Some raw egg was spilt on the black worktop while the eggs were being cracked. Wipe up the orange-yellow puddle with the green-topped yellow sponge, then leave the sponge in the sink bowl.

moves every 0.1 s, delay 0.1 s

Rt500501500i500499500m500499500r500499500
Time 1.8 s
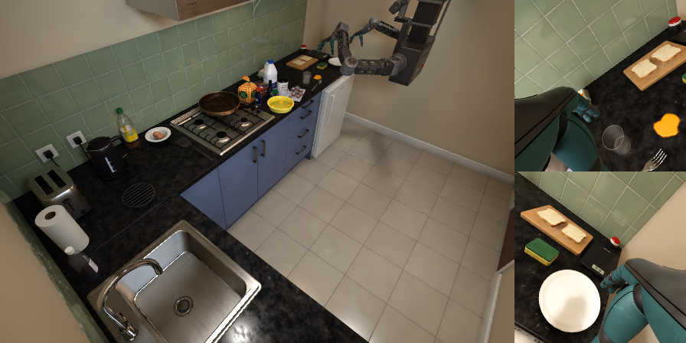C544 R727733911500600500424500565096t515488623i521606624m504606625r487607622e832717895 L636711810500600500576500435096t515512623i521394624m504394625r487393622e655699710

R493501500t500505501i500495501m500495500r500495500
R483503499t500504501i500494501
R470505498t500506501i500495501m500495500r500495500
R460506497t500504501i500498500m500499500r500496500
R453507496500499500500t500508502i500497501m500499501
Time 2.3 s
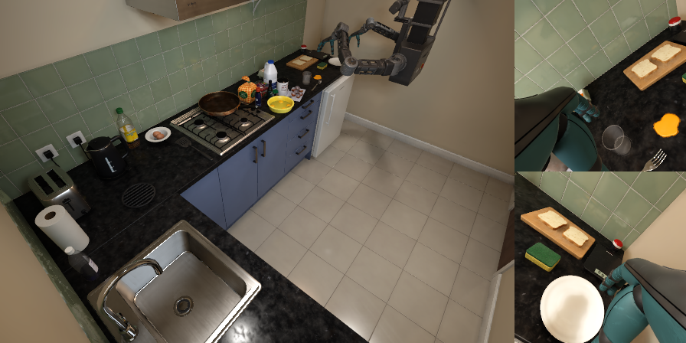C544 R718735911501600500424501565091t515494624i521599625m504601625r488601622e824719895 L636711810500600500576500435096t515512623i521394624m504394625r487393622e655699710

R449508496t500501500i500499500m500499500r500499500
R448509496t500504501i500498501m500498500
R448510496501499501500t500507501i500496501m500497500
R449511496t500512501i500494501m500496500
R449514496t500509501m500497500
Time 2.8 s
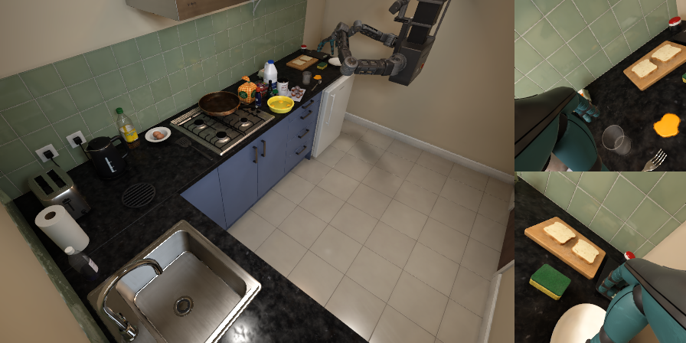C544 R691740908501600500423501563080t515502626i521595627m504599626r488599622e798721894 L636711810499600499576500435096t515512623i521394624m504394625r487393622e655699710

R450517496
R452521496500499501500t500488498i500506499m500502500
R457523497
R463526498
R472525499i500502499
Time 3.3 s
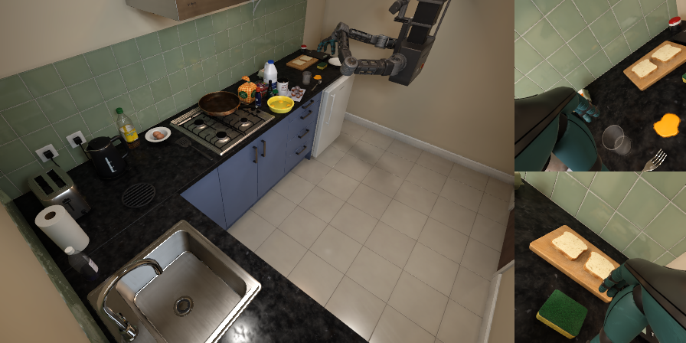C544 R666750906501600500422501562085t515498625i521597626m504598626r488599622e776721885 L636711810499600499576500435096t515512623i521394624m504394625r487393622e655699710

R482521499
R490514500
hold
hold
hold
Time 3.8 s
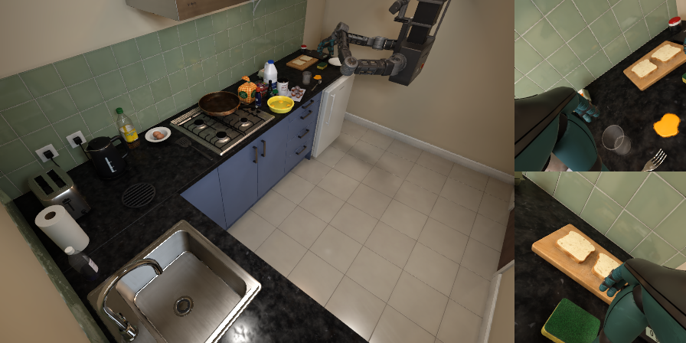C544 R659758906500600500422500562088t515496624i521598625m504598626r488599622e768722879 L636711810500600500576500435096t515512623i521394624m504394625r487393622e655699710

R500502500
R498510500
R495519499
R493526499e493511491
R493530499500499500500e493513490
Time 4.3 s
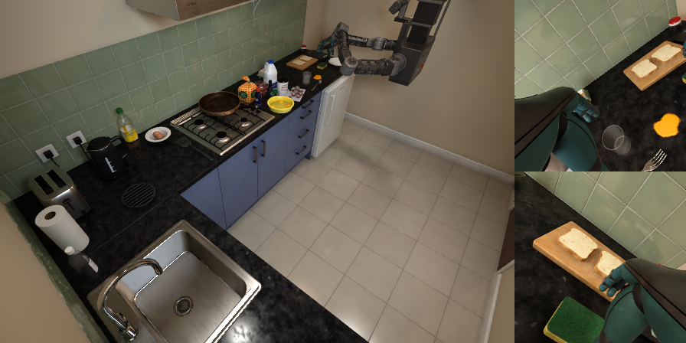C544 R657763906500600500422500563088t515496624i521598625m504598626r488599622e767723879 L636711810500600500576500435096t515512623i521394624m504394625r487393622e655699710

R495532499
R497531500t500505500i500494500m500496500r500495500
R498524500
R499515500t500505500i500495500m500496500r500495500
R500506500m500499500r500497500
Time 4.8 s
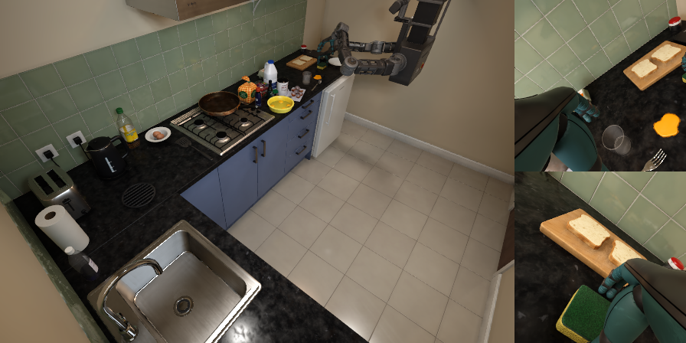C544 R655778905500600500421500562079t515500624i521593625m504595626r488595622e764729874 L636711810500600499576500435096t515512623i521394624m504394625r487393622e655699710

R500502500t500508501i500495501m500497500
Rt500502500i500498500m500499500
Rt500507500i500496500m500498499r500495500
Rt500507500i500492500m500490500r500490500
Rt500508500i500496500m500488500r500489500
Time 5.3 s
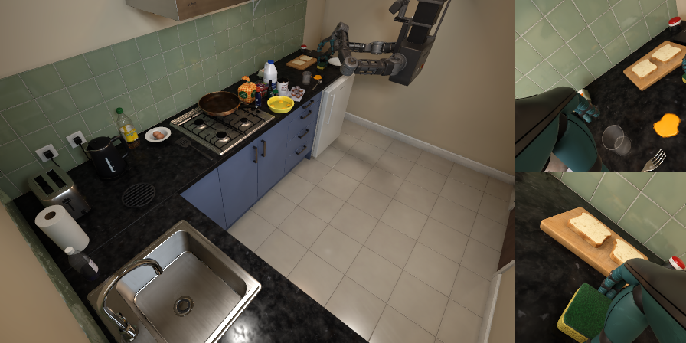C544 R655779905500600500421500562068t515507625i521588626m504592625r488590622e764730874 L636711810500600500576500435096t515512623i521394624m504394625r487393622e655699710

Rt500502500i500496500m500494501r500495500
Rt500502500i500496500m500495500r500497500
hold
hold
hold
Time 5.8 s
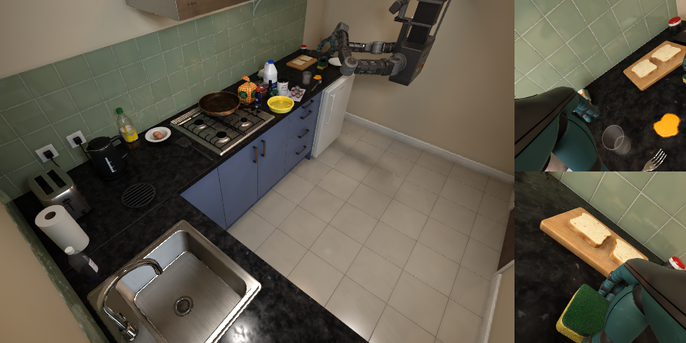C544 R655779905500600500421500562057t516509625i521582626m504582626r488582622e764730874 L636711810500600500576500435096t515512623i521394624m504394625r487393622e655699710

Rt499503500
hold
hold
hold
hold
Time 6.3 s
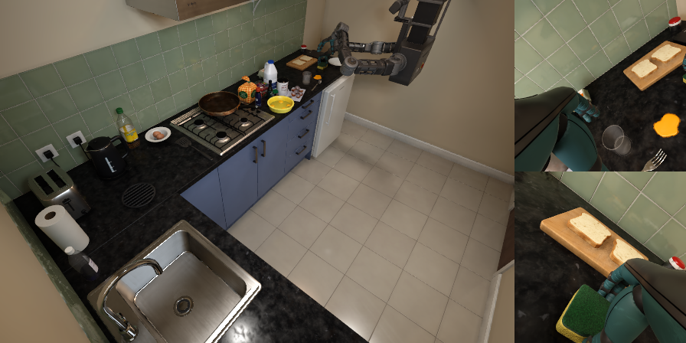C544 R655779905500600500421500562057t515510625i521582626m504582626r488582622e764730874 L636711810500600500576500435096t515512623i521394624m504394625r487393622e655699710

Rt500499500
Rt500509499i500494499m500496499r500494500
Rt501520498i500489499m500494499
Rt501526496i500486498m500492498
Rt501520497m500492499r500494500
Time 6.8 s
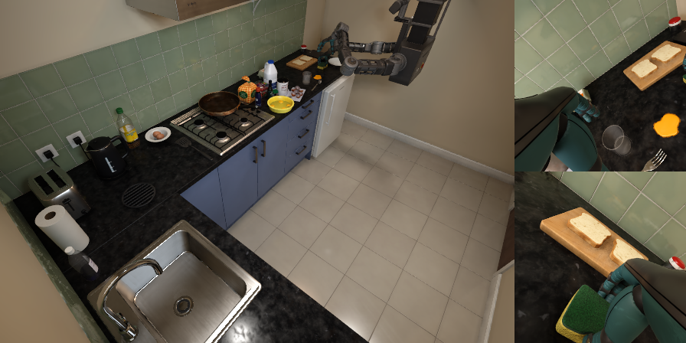C544 R655779905500600500421500562046t516516624i521577625m504578625r488578622e764730874 L636711810500600500576500435096t515512623i521394624m504394625r487393622e655699710

Rt500512498m500492500r500492500
Rt500506499i500494499r500491500
Rt500503500i500495500
Rt499502500i500496500r500494499
Rt499503500i500497500
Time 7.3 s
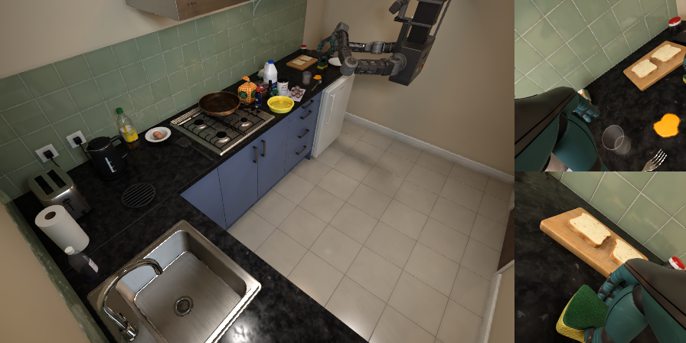C544 R655779905500600500421500562038t516520624i521573625m504572625r487571622e764730874 L636711810500600500576500435096t515512623i521394624m504394625r487393622e655699710

Rt499503500r500495499
hold
R501495500t499504499i500498500
R500485499t499504499
R498475494500499500500m500499500
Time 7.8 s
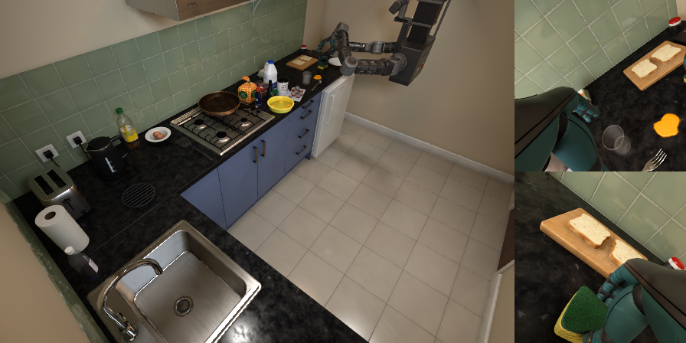C544 R655778905500600500421500562042t516515625i521573625m504571625r487568622e764730874 L636711810500600500576500435096t515512623i521394624m504394625r487393622e655699710

R493469484500497500500
R489474471500495500500
R485486459500494500500e489492495
R483496453500494499500t500506500e488494491
R482500452500494499500
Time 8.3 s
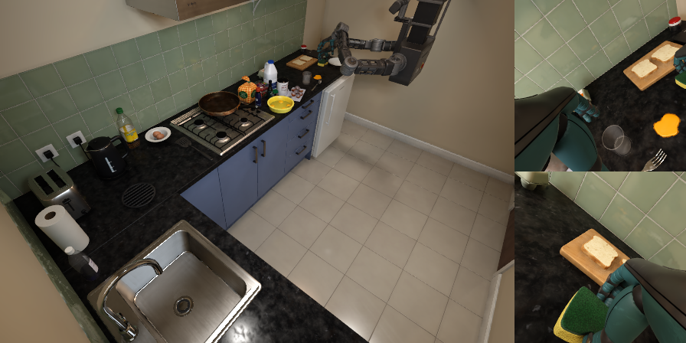C544 R650766891500600500417500556044t515514625i521573626m504572625r487568622e762725874 L636711810500600500576500435096t515512623i521394624m504394625r487393622e655699710

R481500452500494500500
R481500452500493500500
R482501452500493500500
R482501453500494500500i500498500
R484507457500495500500
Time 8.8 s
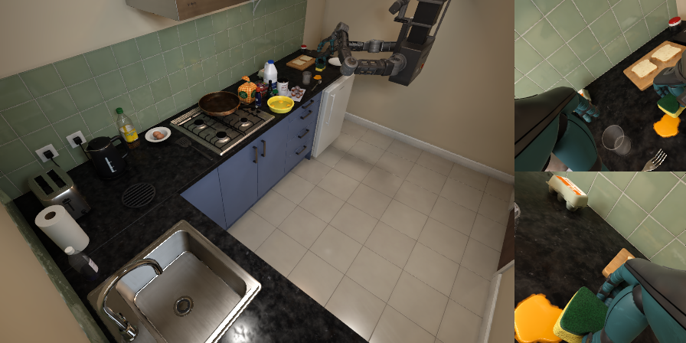C544 R640766865501600500411500545044t516513625i521573626m504572625r487568622e754724865 L636711810500600500576500435096t515512623i521394624m504394625r487393622e655699711

R487517464500495501500
R492525477e493503488
R496526489499498500500e496499494
R498520498e498498498
R500513500500500500500e498499499
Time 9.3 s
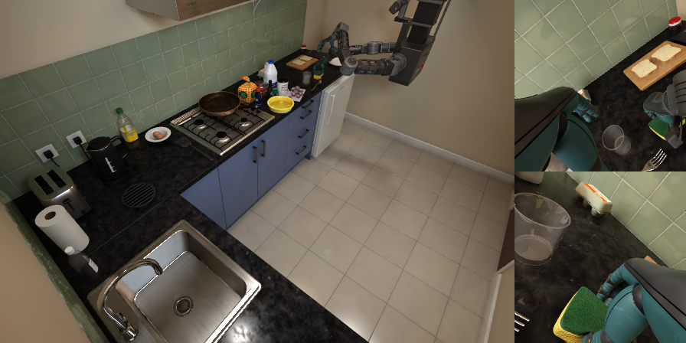C544 R635777852500600500408500540044t516513625i521574626m504572625r487568622e748724857 L636711810500600500576500435096t515512623i521394624m504394625r487393622e655699710

R500507500e500498500
R500505500e500497501
R500504500e500499500
R501503500e499499500
hold
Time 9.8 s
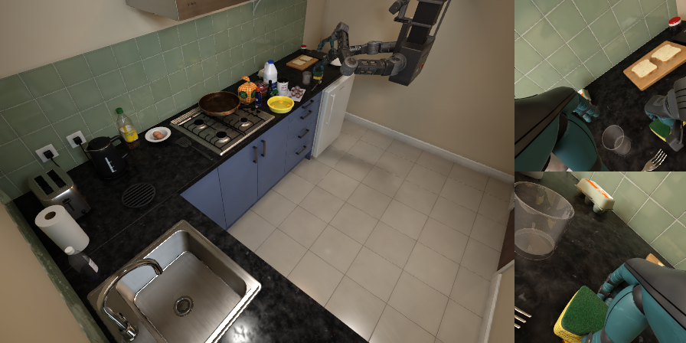C544 R635779852500600500408500540045t516513625i521574626m504572625r487568622e748723857 L636711810500600500576500435096t515512623i521394624m504394625r487393622e655699710

hold
hold
hold
R500502500
R499502501
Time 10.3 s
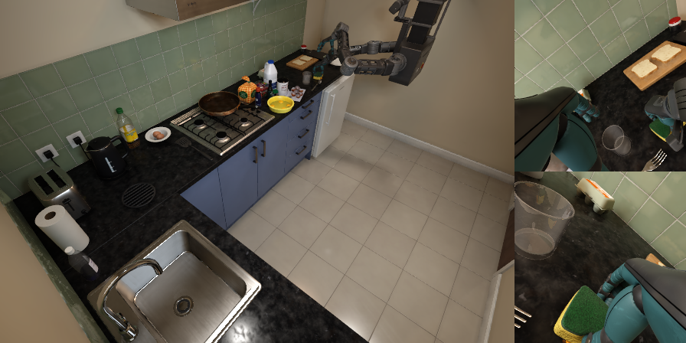C544 R635780852500600500408500540045t516513625i521574626m504572625r487568622e748722857 L636711810500600500576500435096t515512623i521394624m504394625r487393622e655699710

R498502501e498496498
R498501501e498493499
R497495501
R495489502
R487489505
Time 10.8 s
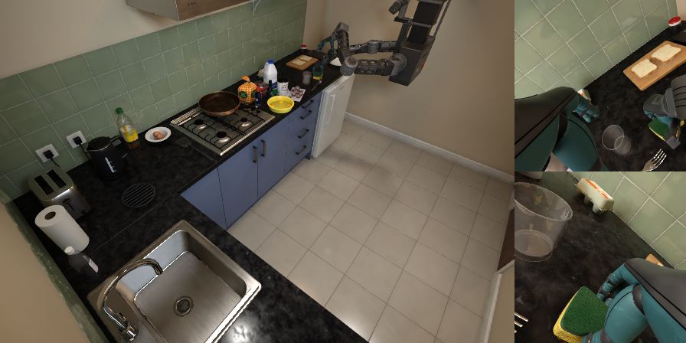C544 R634778852500600500408500540045t516513625i521573626m504572625r487568622e746720856 L636711810500600500576500435096t515512623i521394624m504394625r487393622e655699710

R481494508
R482501506
R488506504
R495510503
R499511501
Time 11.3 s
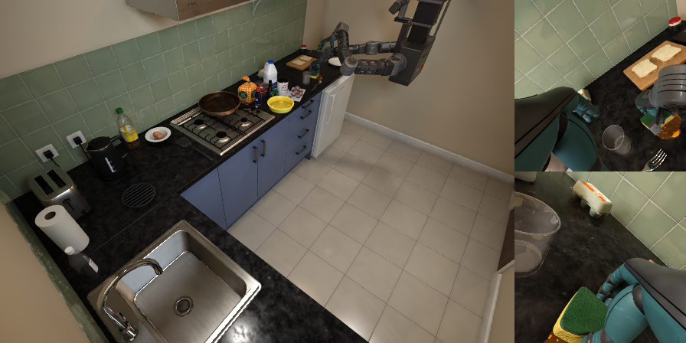C544 R626778855500600500408500540045t516513625i521573626m504572625r487568622e739718842 L636711810500600499576500435096t515512623i521394624m504394625r487393622e655699710

hold
R501503501
R502502501
R503502501
R504502501
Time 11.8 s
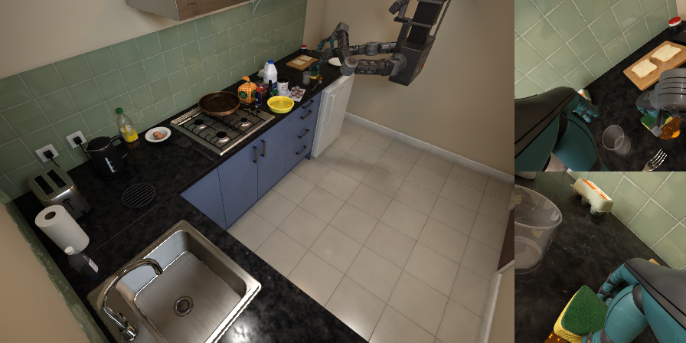C544 R627780856500600500408500540045t516513625i521573626m504572625r487568622e739718840 L636711810500600500576500435096t515512623i521394624m504394625r487393622e655699710

R505502501
R506502502
R507502502
R510502502
R513502502
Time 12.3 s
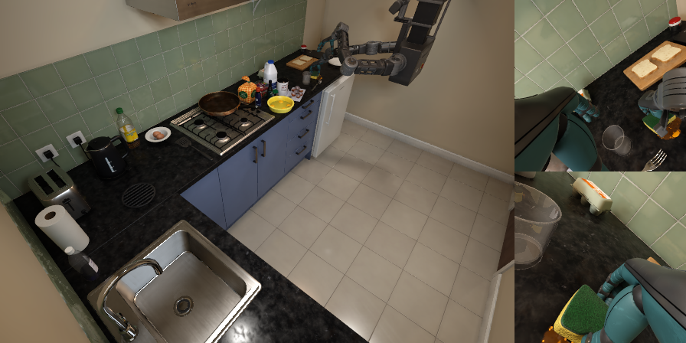C544 R629780856500600500408500540045t516513625i521574626m504572625r487568622e741719847 L636711810500600500576500435096t515512623i521394624m504394625r487393622e655699710

R514502501
R514502499
R514502497
R515502496
R514502495
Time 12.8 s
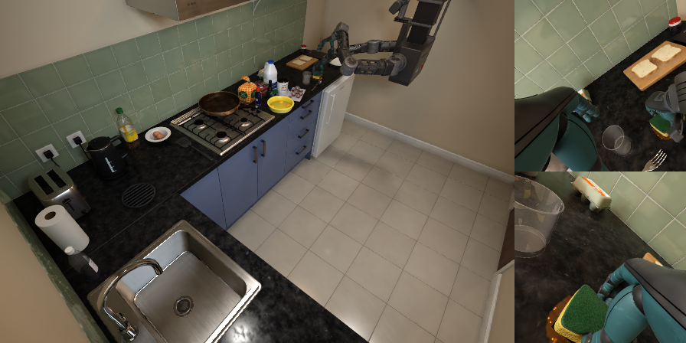C544 R635780856500600501408500540045t516513625i521574626m504572625r487568622e747720858 L636711810500600500576500435096t515512623i521394624m504394625r487393622e655699710

R513501495
R510495495
R507490494
R508490490
R510494486
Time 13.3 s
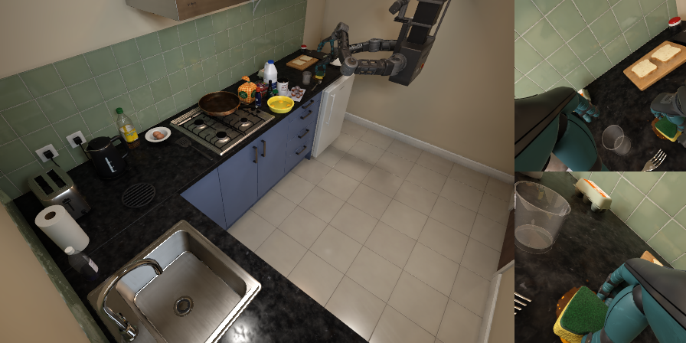C544 R640777853500600500408500540045t516513625i521574626m504572626r487568622e751719864 L636711810500600500576500435096t515512623i521394624m504394625r487393622e655699710

R510501487
R507506490
R504510495
R501511499
hold
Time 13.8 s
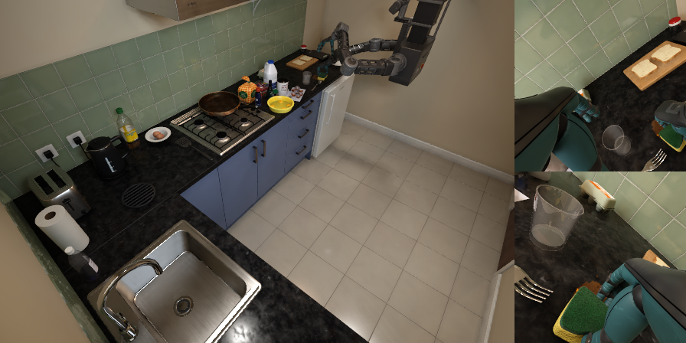C544 R644779848500600500408500540045t516513625i521574626m504572625r487568622e753720866 L636711810500600500576500435096t515512623i521394624m504394625r487393622e655699710

R500503500
hold
hold
R501502500
R500502500
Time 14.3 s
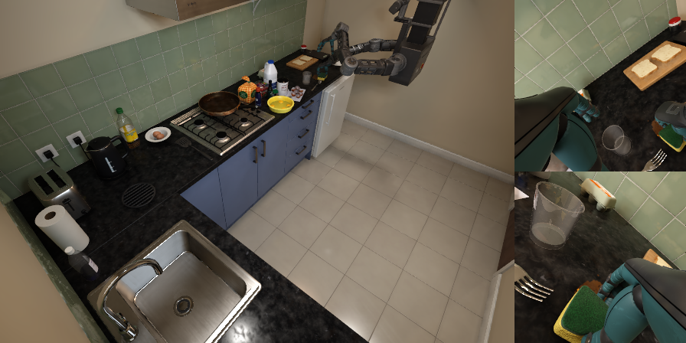C544 R644780848500600500408500540045t516513625i521574626m504572625r487568622e753720866 L636711810500600500576500435096t515512623i521394624m504394625r487393622e655699710

R499502500
R498502500
R498502499
R496501499
R494501498
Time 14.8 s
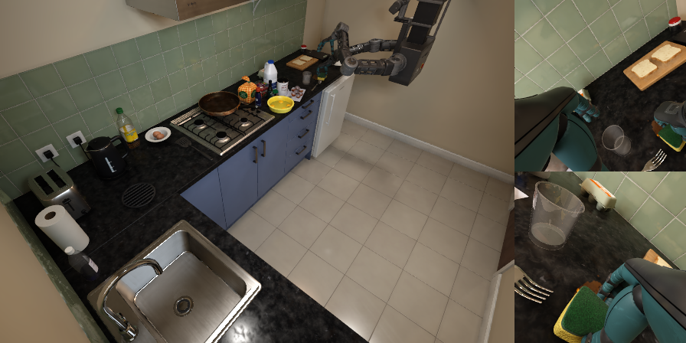C544 R643780848500600500408500540045t516513625i521573626m504572625r487568622e753720865 L636711810500600500576500435096t515512623i521394624m504394625r487393622e655699710

R491501498
R487501499
R484501501
R483501503
R484501505
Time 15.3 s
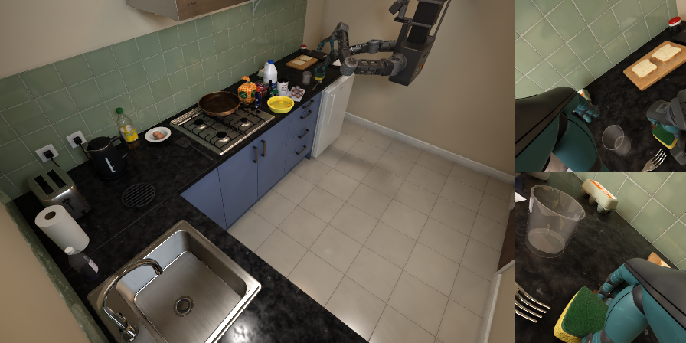C544 R637780848501600500408500540045t516512625i521573626m504572625r487568622e749720860 L636711810500600500576500435096t515512623i521394624m504394625r487393622e655699710

R485501507
R486501509
R486501511
R488501511
R491501510
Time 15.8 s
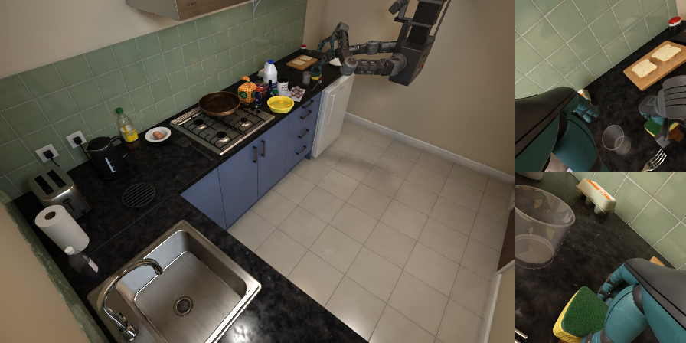C544 R630780852501600500408501540045t516512625i521573626m504572625r487567622e743719850 L636711810500600500576500435096t515512623i521394624m504394625r487393622e655699710

R493501509
R496501507
R499501504
R504501502
R509501500
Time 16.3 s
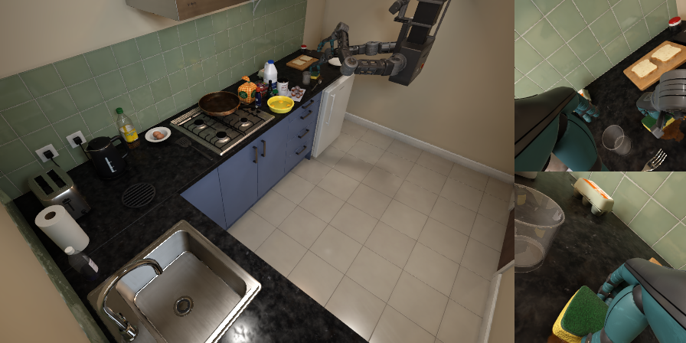C544 R627780855500600500408500540045t517512625i521573626m504572625r487567622e740719843 L636711810500600500576500435096t515512623i521394624m504394625r487393622e655699710

R513501499
R516502498
R516502497
R516502495
R516502494
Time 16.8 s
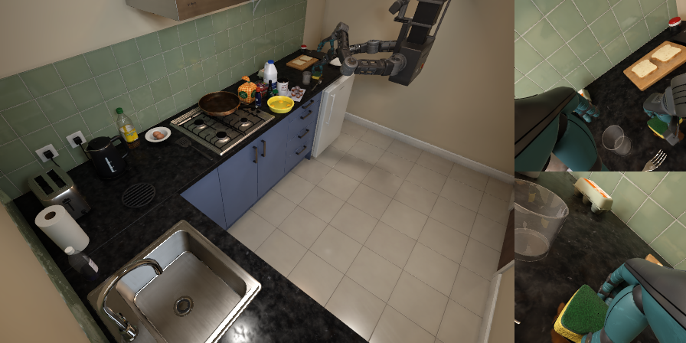C544 R634780854500600501408500540045t517513625i521574626m504572626r487568622e746720856 L636711810500600500576500435096t515512623i521394624m504394625r487393622e655699710

R515502493
R514502491
R513502491
R512502492e507505508
R510502493
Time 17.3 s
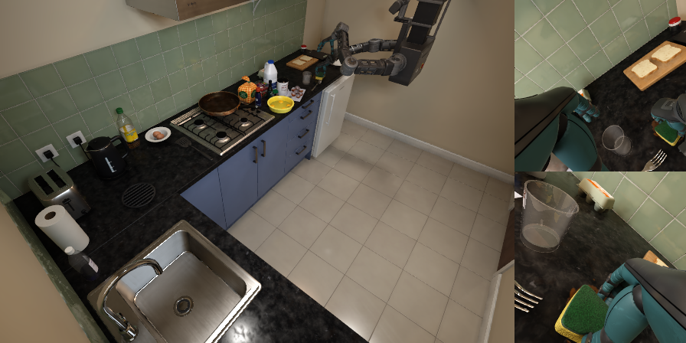C544 R641780850500600501408499540045t516513625i521574626m504572626r487568622e751720864 L636711810500600500576500435096t515512623i521394624m504394625r487393622e655699710

R507502494
R506502496
R504502497
R503502498
R502502498
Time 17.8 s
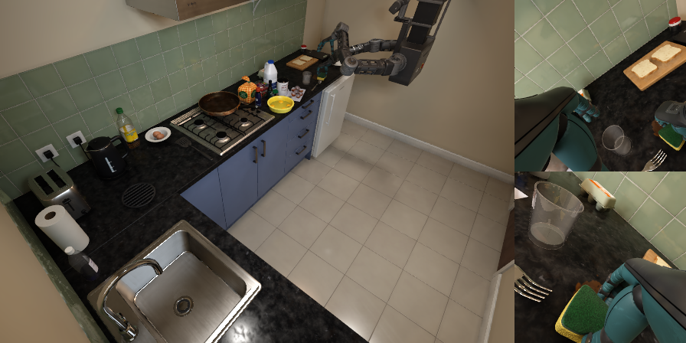C544 R644780848500600500408500540045t516513625i521574626m504572626r487568622e753721866 L636711810500600500576500435096t515512623i521394624m504394625r487393622e655699710

R502498498
R502491499
R501480500
R500468501
R502459501
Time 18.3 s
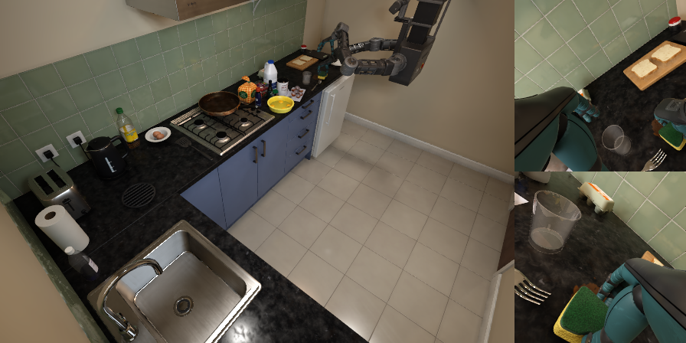C544 R644774848500600500408500540045t516513625i521574626m504572626r487568622e754719867 L636711810500600500576500435096t515512623i521394624m504394625r487393622e655699710

R507453502
R514450504
R523453508
R531459511
R538467514
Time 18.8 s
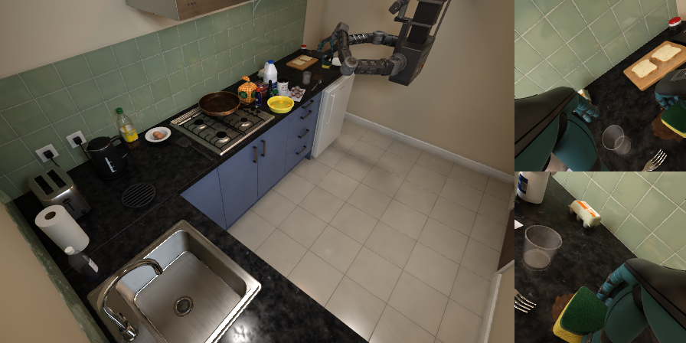C544 R652749850500600500408500540045t516513625i521574626m504572626r487568622e758707874 L636711810500600500576500435096t515512623i521394624m504394625r487393622e655699710

R543472515
R545476516e538496526
R546477516e539497523
R546479516e539494520
R545479516
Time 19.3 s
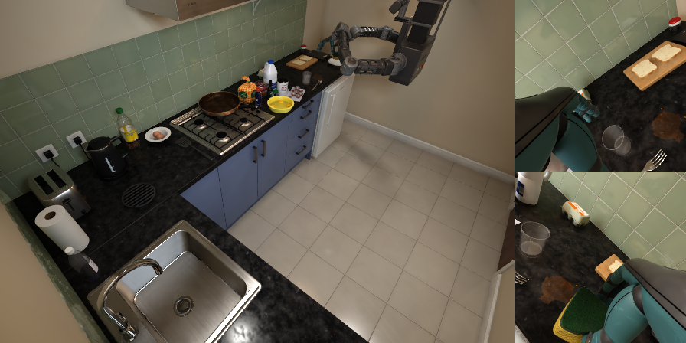C544 R675735859499600500408499540045t516513625i521574626m504572626r487568622e777703888 L636711810500600500576500435096t515512623i521394624m504394625r487393622e655698710

R541480515
R534483512
R526488509
R517493506
R507497503
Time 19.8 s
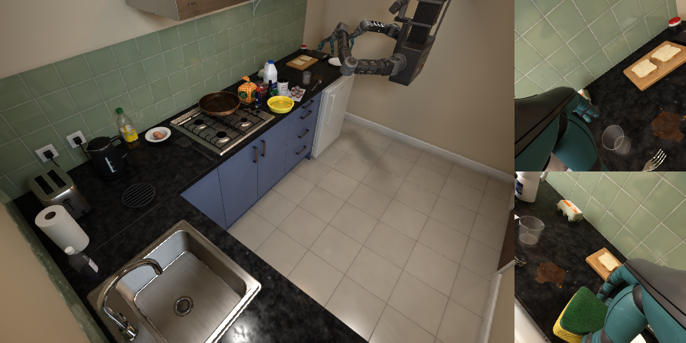C544 R694726865500600500408500540045t516513625i521574626m504572626r487568622e795700895 L636711810500600500576500435096t515512623i521394624m504394625r487393622e655699710

hold
hold
R500500500
hold
B500502502
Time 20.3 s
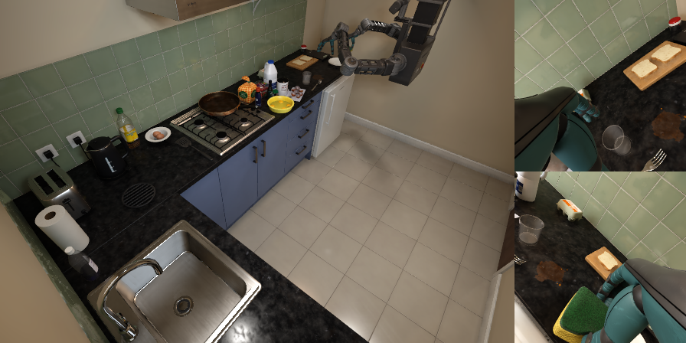C544 R695725865500600500408500540045t516513625i521574626m504572626r487568622e797699895 L636711810500600500576500435096t515512623i521394624m504394625r487393622e655699710

B500507505
B500513509
B500519513
B500524516
B501529520
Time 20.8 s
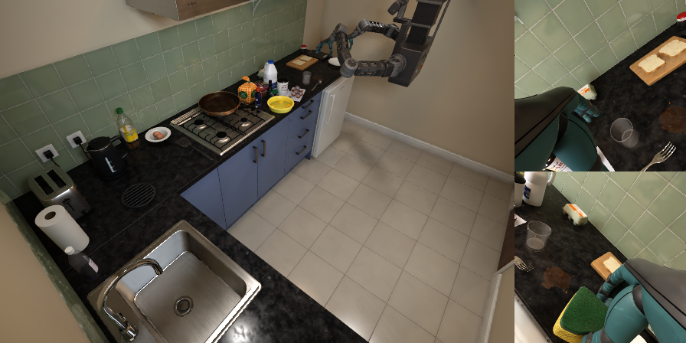C544 R688725858500600500407500537045t516513625i521574626m504572626r487568622e790699892 L631711801500600500578500438096t515512623i521394624m504394625r487393622e653699703

B502534524
B502540527
B503545530
B505549533
B506553536
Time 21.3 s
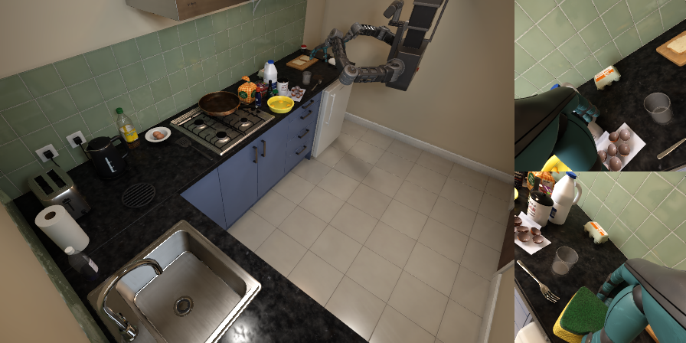C544 R665725833500600500404500528045t516513625i521574626m504572626r487568622e766699877 L614711770500600500584500446096t515512623i521394624m504394625r487393622e646699677

B508557538
B511561540
B513564542
B515566544
B518567545
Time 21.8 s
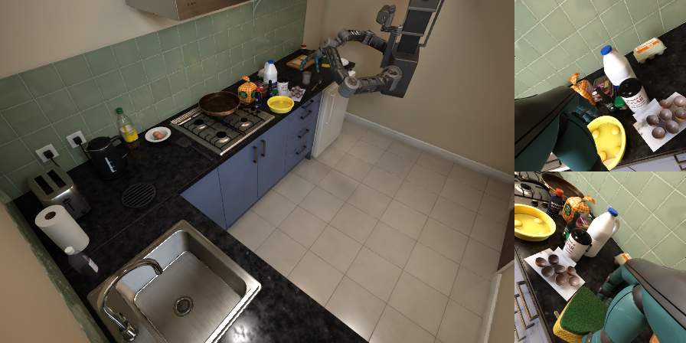C544 R631725791500600500401500513045t516513625i521574626m504572626r487568622e726699851 L590711722500600500591500459096t515512623i521394624m504394625r487393622e636699636

B521569546
B524569547
B527569548
B529568547
B531567547
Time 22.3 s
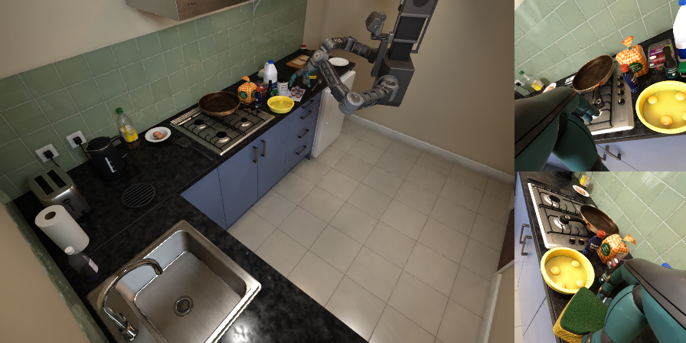C544 R594725741500600500400500496045t516513625i521574626m504572626r487568622e678699816 L566711665500600500597500476096t515512623i521394624m504394625r487393622e627699588

B533565547
B535562546
B536559544
B536555543
B536551541
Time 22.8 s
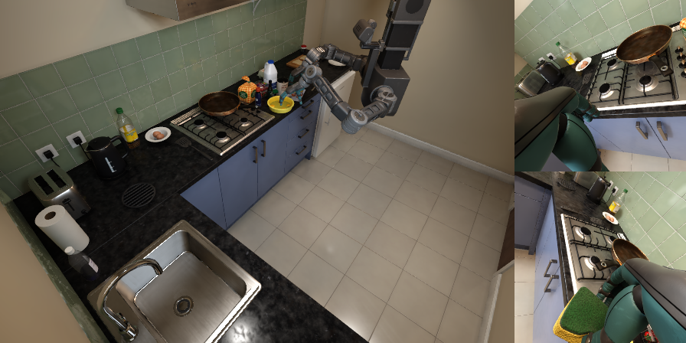C544 R562725689500600500402500479045t516513625i521574626m504572626r487568622e631699777 L547711610500600500600500493096t515512623i521394624m504394625r487393622e621699544

B536547539
B535543537
B533539534
B531535531
B528530528
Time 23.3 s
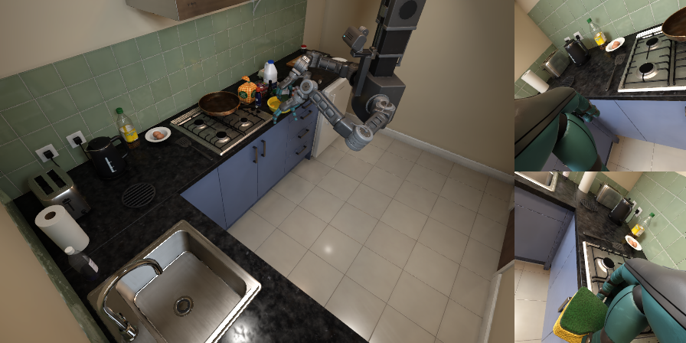C544 R539725647500600500406500465045t516513625i521574626m504572626r487568622e595699742 L535711567500600499600500507096t515512623i521394624m504394625r487393622e618699510

B525526525
B522522522
B519518518
B516514514
B512510510
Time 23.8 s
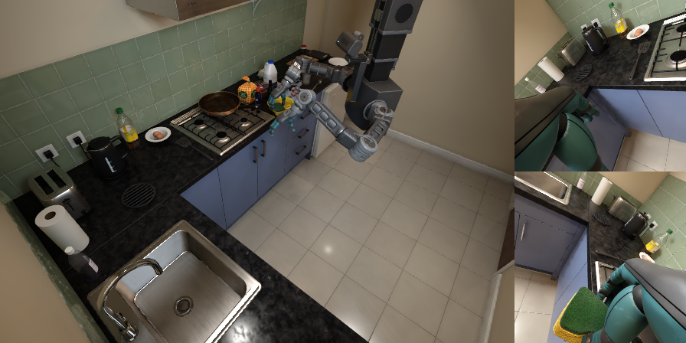C544 R527725622500600500410500457045t516513625i521574626m504572626r487568622e574699720 L530711542500600499599500515096t515512623i521394624m504394625r487393622e618699491

B507506507
hold
B502502502
B505504505
B510508509
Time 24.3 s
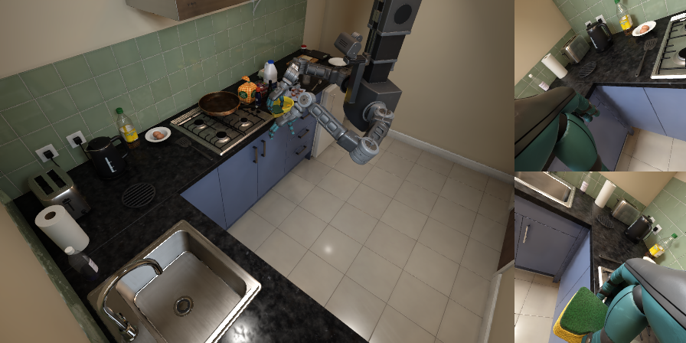C544 R525725617500600500410500456045t516513625i521574626m504572626r487568622e568699714 L530711537500600500599500517096t515512623i521394624m504394625r487393622e617699486

B515512513
B519516516
B523519520
B527521524
B532524527
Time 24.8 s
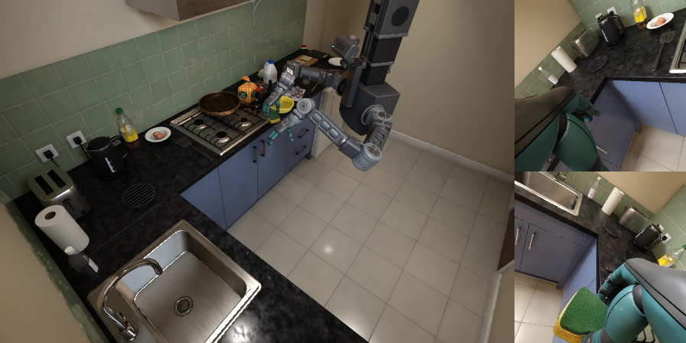C544 R517725599500600500413500450045t516513625i521574626m504572626r487568622e556699701 L527711519500600499597500523096t515512623i521394624m504394625r487393622e617699476

B536527530
B541529533
B545529536
B549530538
B553531540
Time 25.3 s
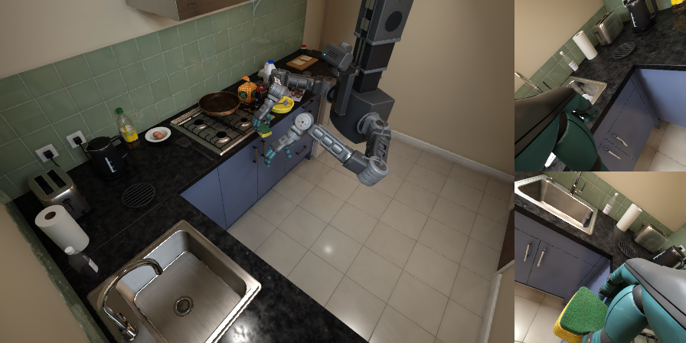C544 R502725563500600500420500440045t516513625i521574626m504572626r487568622e530699670 L521711485500600499594500534096t515512623i521394624m504394625r487393622e617699454

B557532543
B561531544
B564530545
B566529546
B568527547
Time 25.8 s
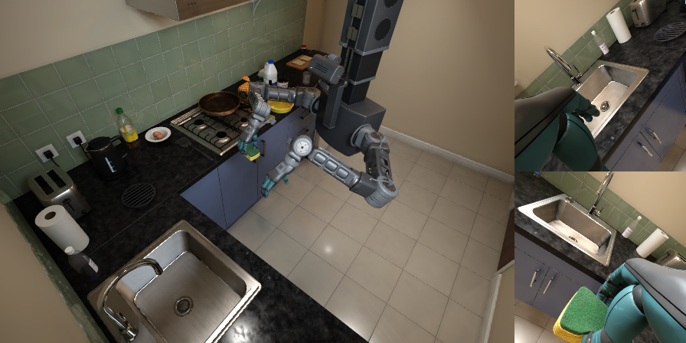C544 R484725514500600500431500428045t516513625i521574626m504572626r487568622e496699625 L516711440500600500587500549096t515512623i521394624m504394625r487393622e616699425

B570524548
B571521548
B571519547
B571517546
B570514545
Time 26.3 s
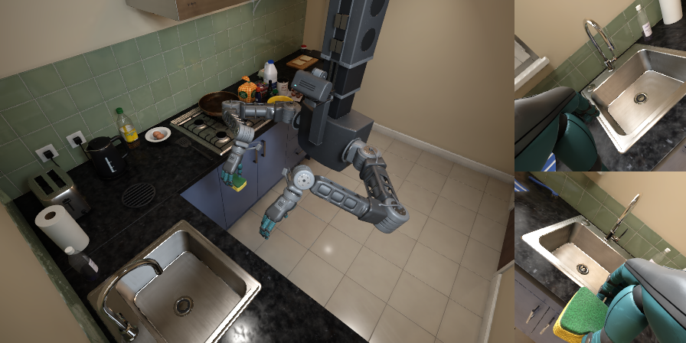C544 R469725461500600500445500417045t516513625i521574626m504572626r487568622e461699572 L513711394500600500577500564096t515512623i521394624m504394625r487393622e615699397

B568511544
B565508543
B562505541
B559503539
B555502536
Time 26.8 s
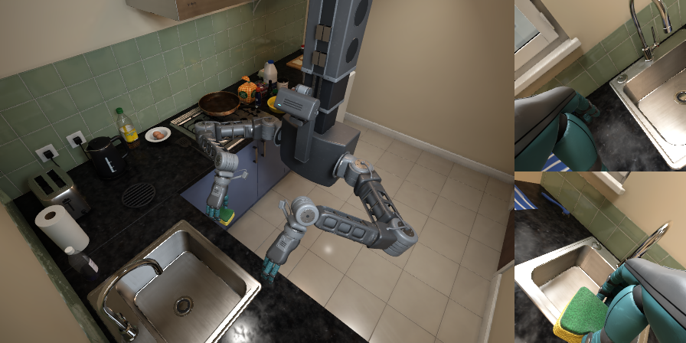C544 R458725416500600500459500409045t516513625i521574626m504572626r487568622e433699523 L513711357500600500566500575096t515512623i521394624m504394625r487393622e613699375

B550500534
B546499531
B541498527
B536497524
B530497521
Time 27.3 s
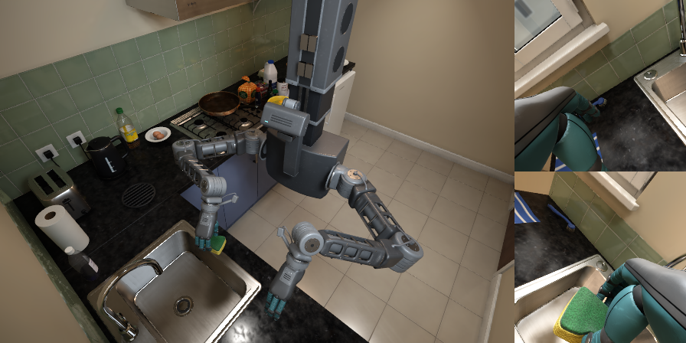C544 R453725385500600500470500405045t516513625i521574626m504572626r487568622e414699486 L514711332500600500556500583096t515512623i521394624m504394625r487393622e612699362

B525497518
B519497514
B514498510
B508499505
hold
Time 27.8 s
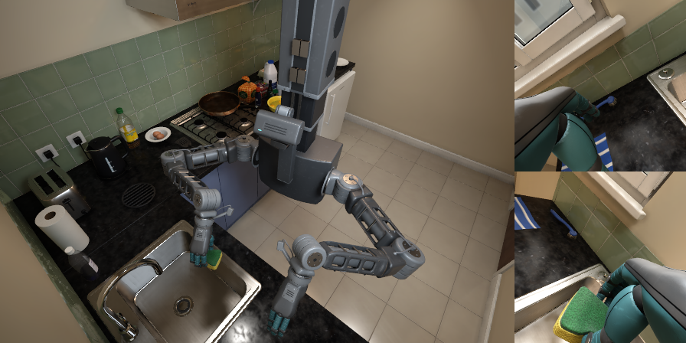C544 R451725371500600500475500403045t516513625i521574626m504572626r487568622e406699468 L515711322500600500552500586096t515512623i521394624m504394625r487393622e611699356

hold
hold
hold
hold
R499502499
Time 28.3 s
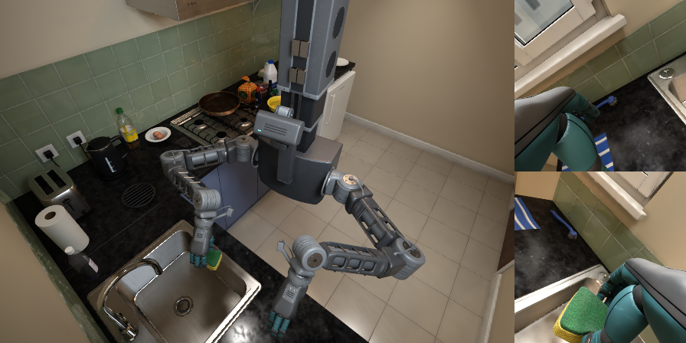C544 R451725371500600500475500403045t516513625i521574626m504572626r487568622e406699468 L515711322500600500552500586096t515512623i521394624m504394625r487393622e611699356

R496510495
R492520490
R488531485
R485538481
R484543478
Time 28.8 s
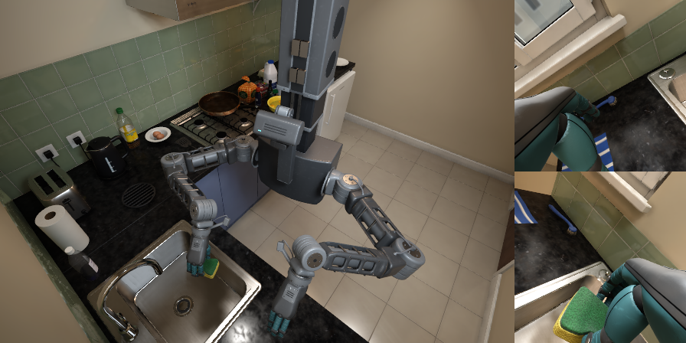C544 R447736366500600500475500403045t516513625i521574626m504572626r487568622e406703467 L515711322501600500552500586096t515512623i521394624m504394625r487393622e611699356

R483546477
R483548479
R484550481
R487551483
R489551485
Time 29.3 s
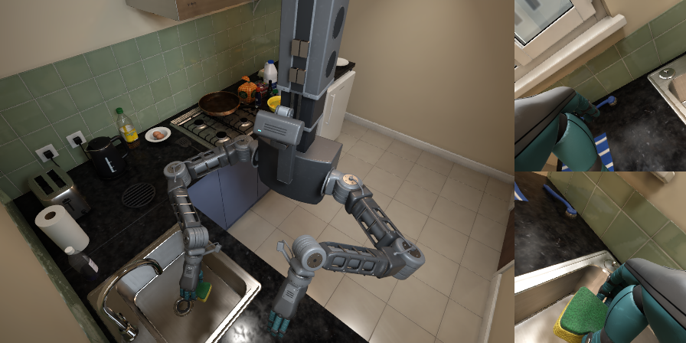C544 R438761355500600501475501403045t516513625i521574626m504572626r487568622e408713463 L515711322501600500552500586096t515512623i521394624m504394625r487393622e611699356

R490552488
R492553490499500500500
R494554492
R496554495
R498555497
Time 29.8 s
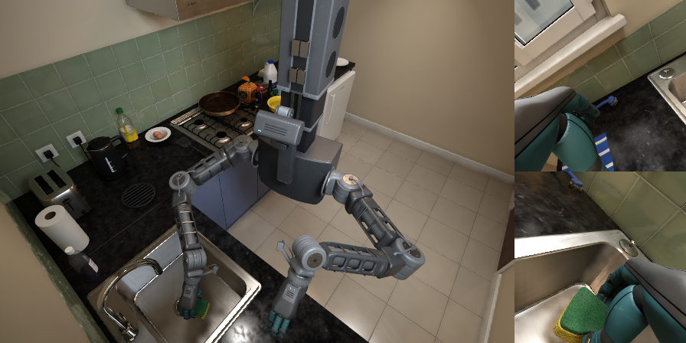C544 R434790349500600500475500403045t516513625i521574626m504572626r487568622e413725459 L515711322501600500552500586096t515512623i521394624m504394625r487393622e611699356

R499554499
R500549500
R500542500
R500532500
R500523500
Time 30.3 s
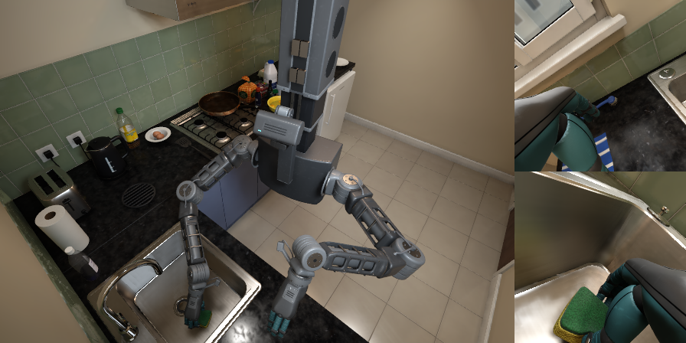C544 R434816349500600500475500403045t516513625i521574626m504572626r487568622e419736456 L515711322501600500552500586096t515512623i521394624m504394625r487393622e611699356

R499514500
R500509500
hold
hold
hold
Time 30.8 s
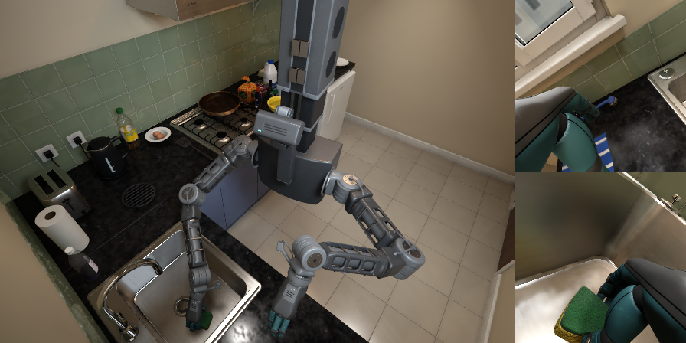C544 R434822349500600500475500403045t516513625i521574626m504572626r487568622e421739455 L515711322501600500552500586096t515512623i521394624m504394625r487393622e611699356

Rt499504500i500500499m500501500r500501500
Rt499495500i500510501m500511501r500513502
Rt499486500i500520500m500518501r500526501
Rt499484499i500521499m500522499r501522500
Rt499487499i500515499m500517499r501516499
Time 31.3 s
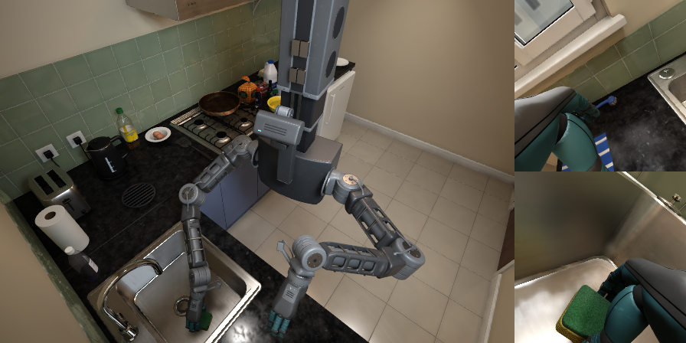C544 R434822349500600500475500403068t515504625i521588627m504586627r487586624e421739455 L515711322501600500552500586096t515512623i521394624m504394625r487393622e611699356

Rt500494499r500509498
Ri500502500m500503500
hold
R500496500
R500487500
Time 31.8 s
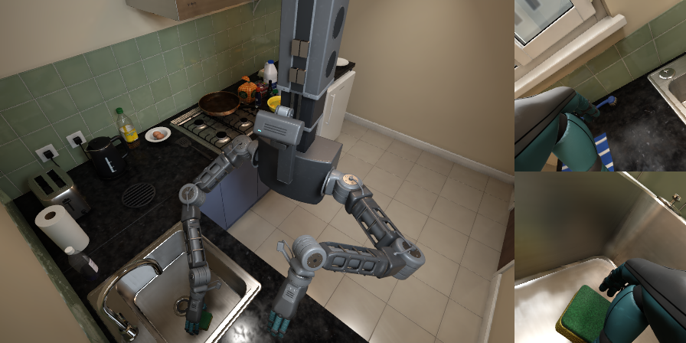C544 R434822349500600500475500403088t515495624i521598626m504598626r487599621e421739455 L515711322501600500552500586096t515512623i521394624m504394625r487393622e611699356

R499476499
R500466500
R500459500
R500453501
R501449502
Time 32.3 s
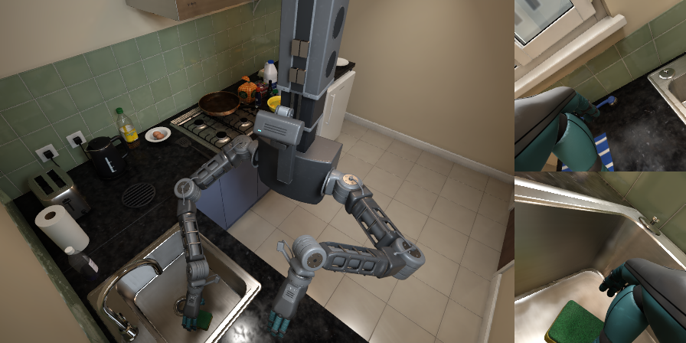C544 R434805349500600500475500403088t515495624i521598625m504598626r487599621e417733457 L515711322500600500552500586096t515512623i521394624m504394625r487393622e611699356

R503449504
R505450507
R507451511
R508452515
R510454518
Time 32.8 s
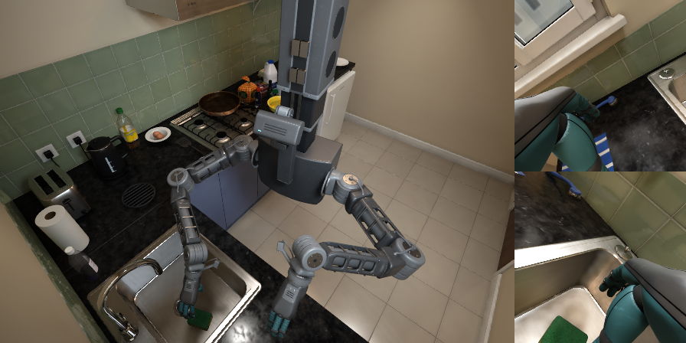C544 R436778353500600500475499403088t515495624i521598625m504598626r487599621e411722461 L515711322500600500552500586096t515512623i521394624m504394625r487393622e611699356

R511457520
R512462520
R510470517
R508477513
R505486508
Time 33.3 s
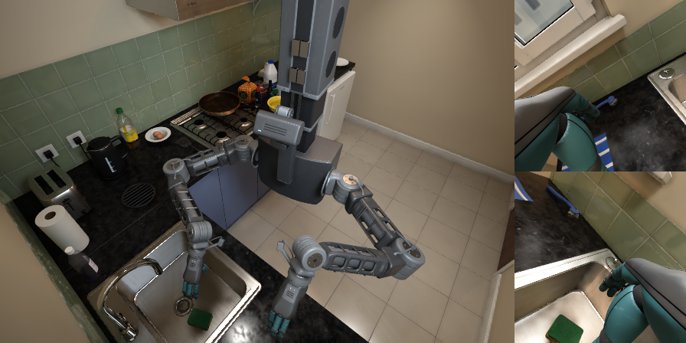C544 R442758363500600499475499403088t515495624i521598625m504598626r487599621e406713468 L515711322500600500552500586096t515512623i521394624m504394625r487393622e611699356

R502494504
hold
hold
R500500499
hold
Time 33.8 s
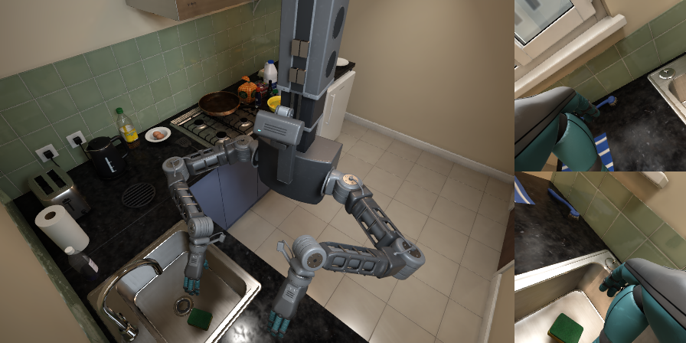C544 R442755364500600500475500403088t515495624i521598625m504598626r487599621e405712469 L515711322501600500552500586096t515512623i521394624m504394625r487393622e611699356

hold
hold
hold
hold
hold
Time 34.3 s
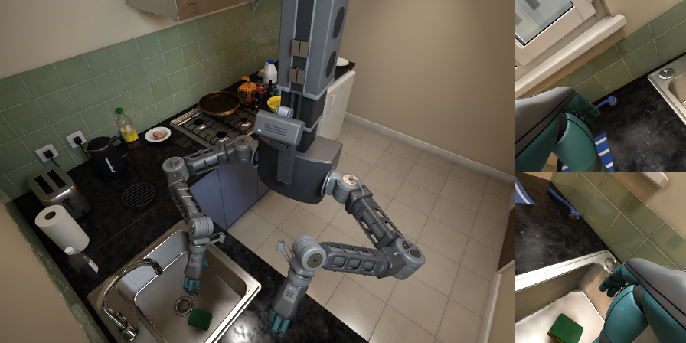C544 R443755364500600500475500403088t515495624i521598625m504598626r487599621e405712469 L515711322501600500552500586096t515512623i521394624m504394625r487393622e611699356

hold
hold
hold
hold
hold
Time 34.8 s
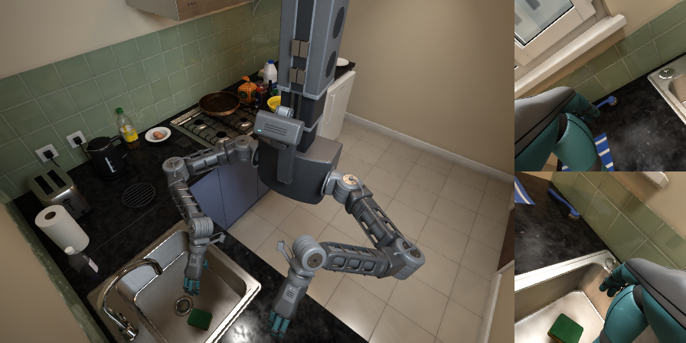C544 R443755364500600500475500403088t515495624i521598625m504598626r487599621e405712469 L515711322501600500552500586096t515512623i521394624m504394625r487393622e611699356

hold
hold
hold
hold
hold
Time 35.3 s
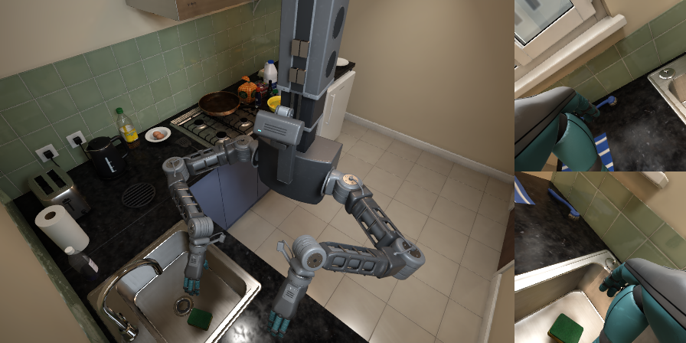C544 R443755364500600500475500403088t515495624i521598625m504598626r487599621e405712469 L515711322501600500552500586096t515512623i521394624m504394625r487393622e611699356

done
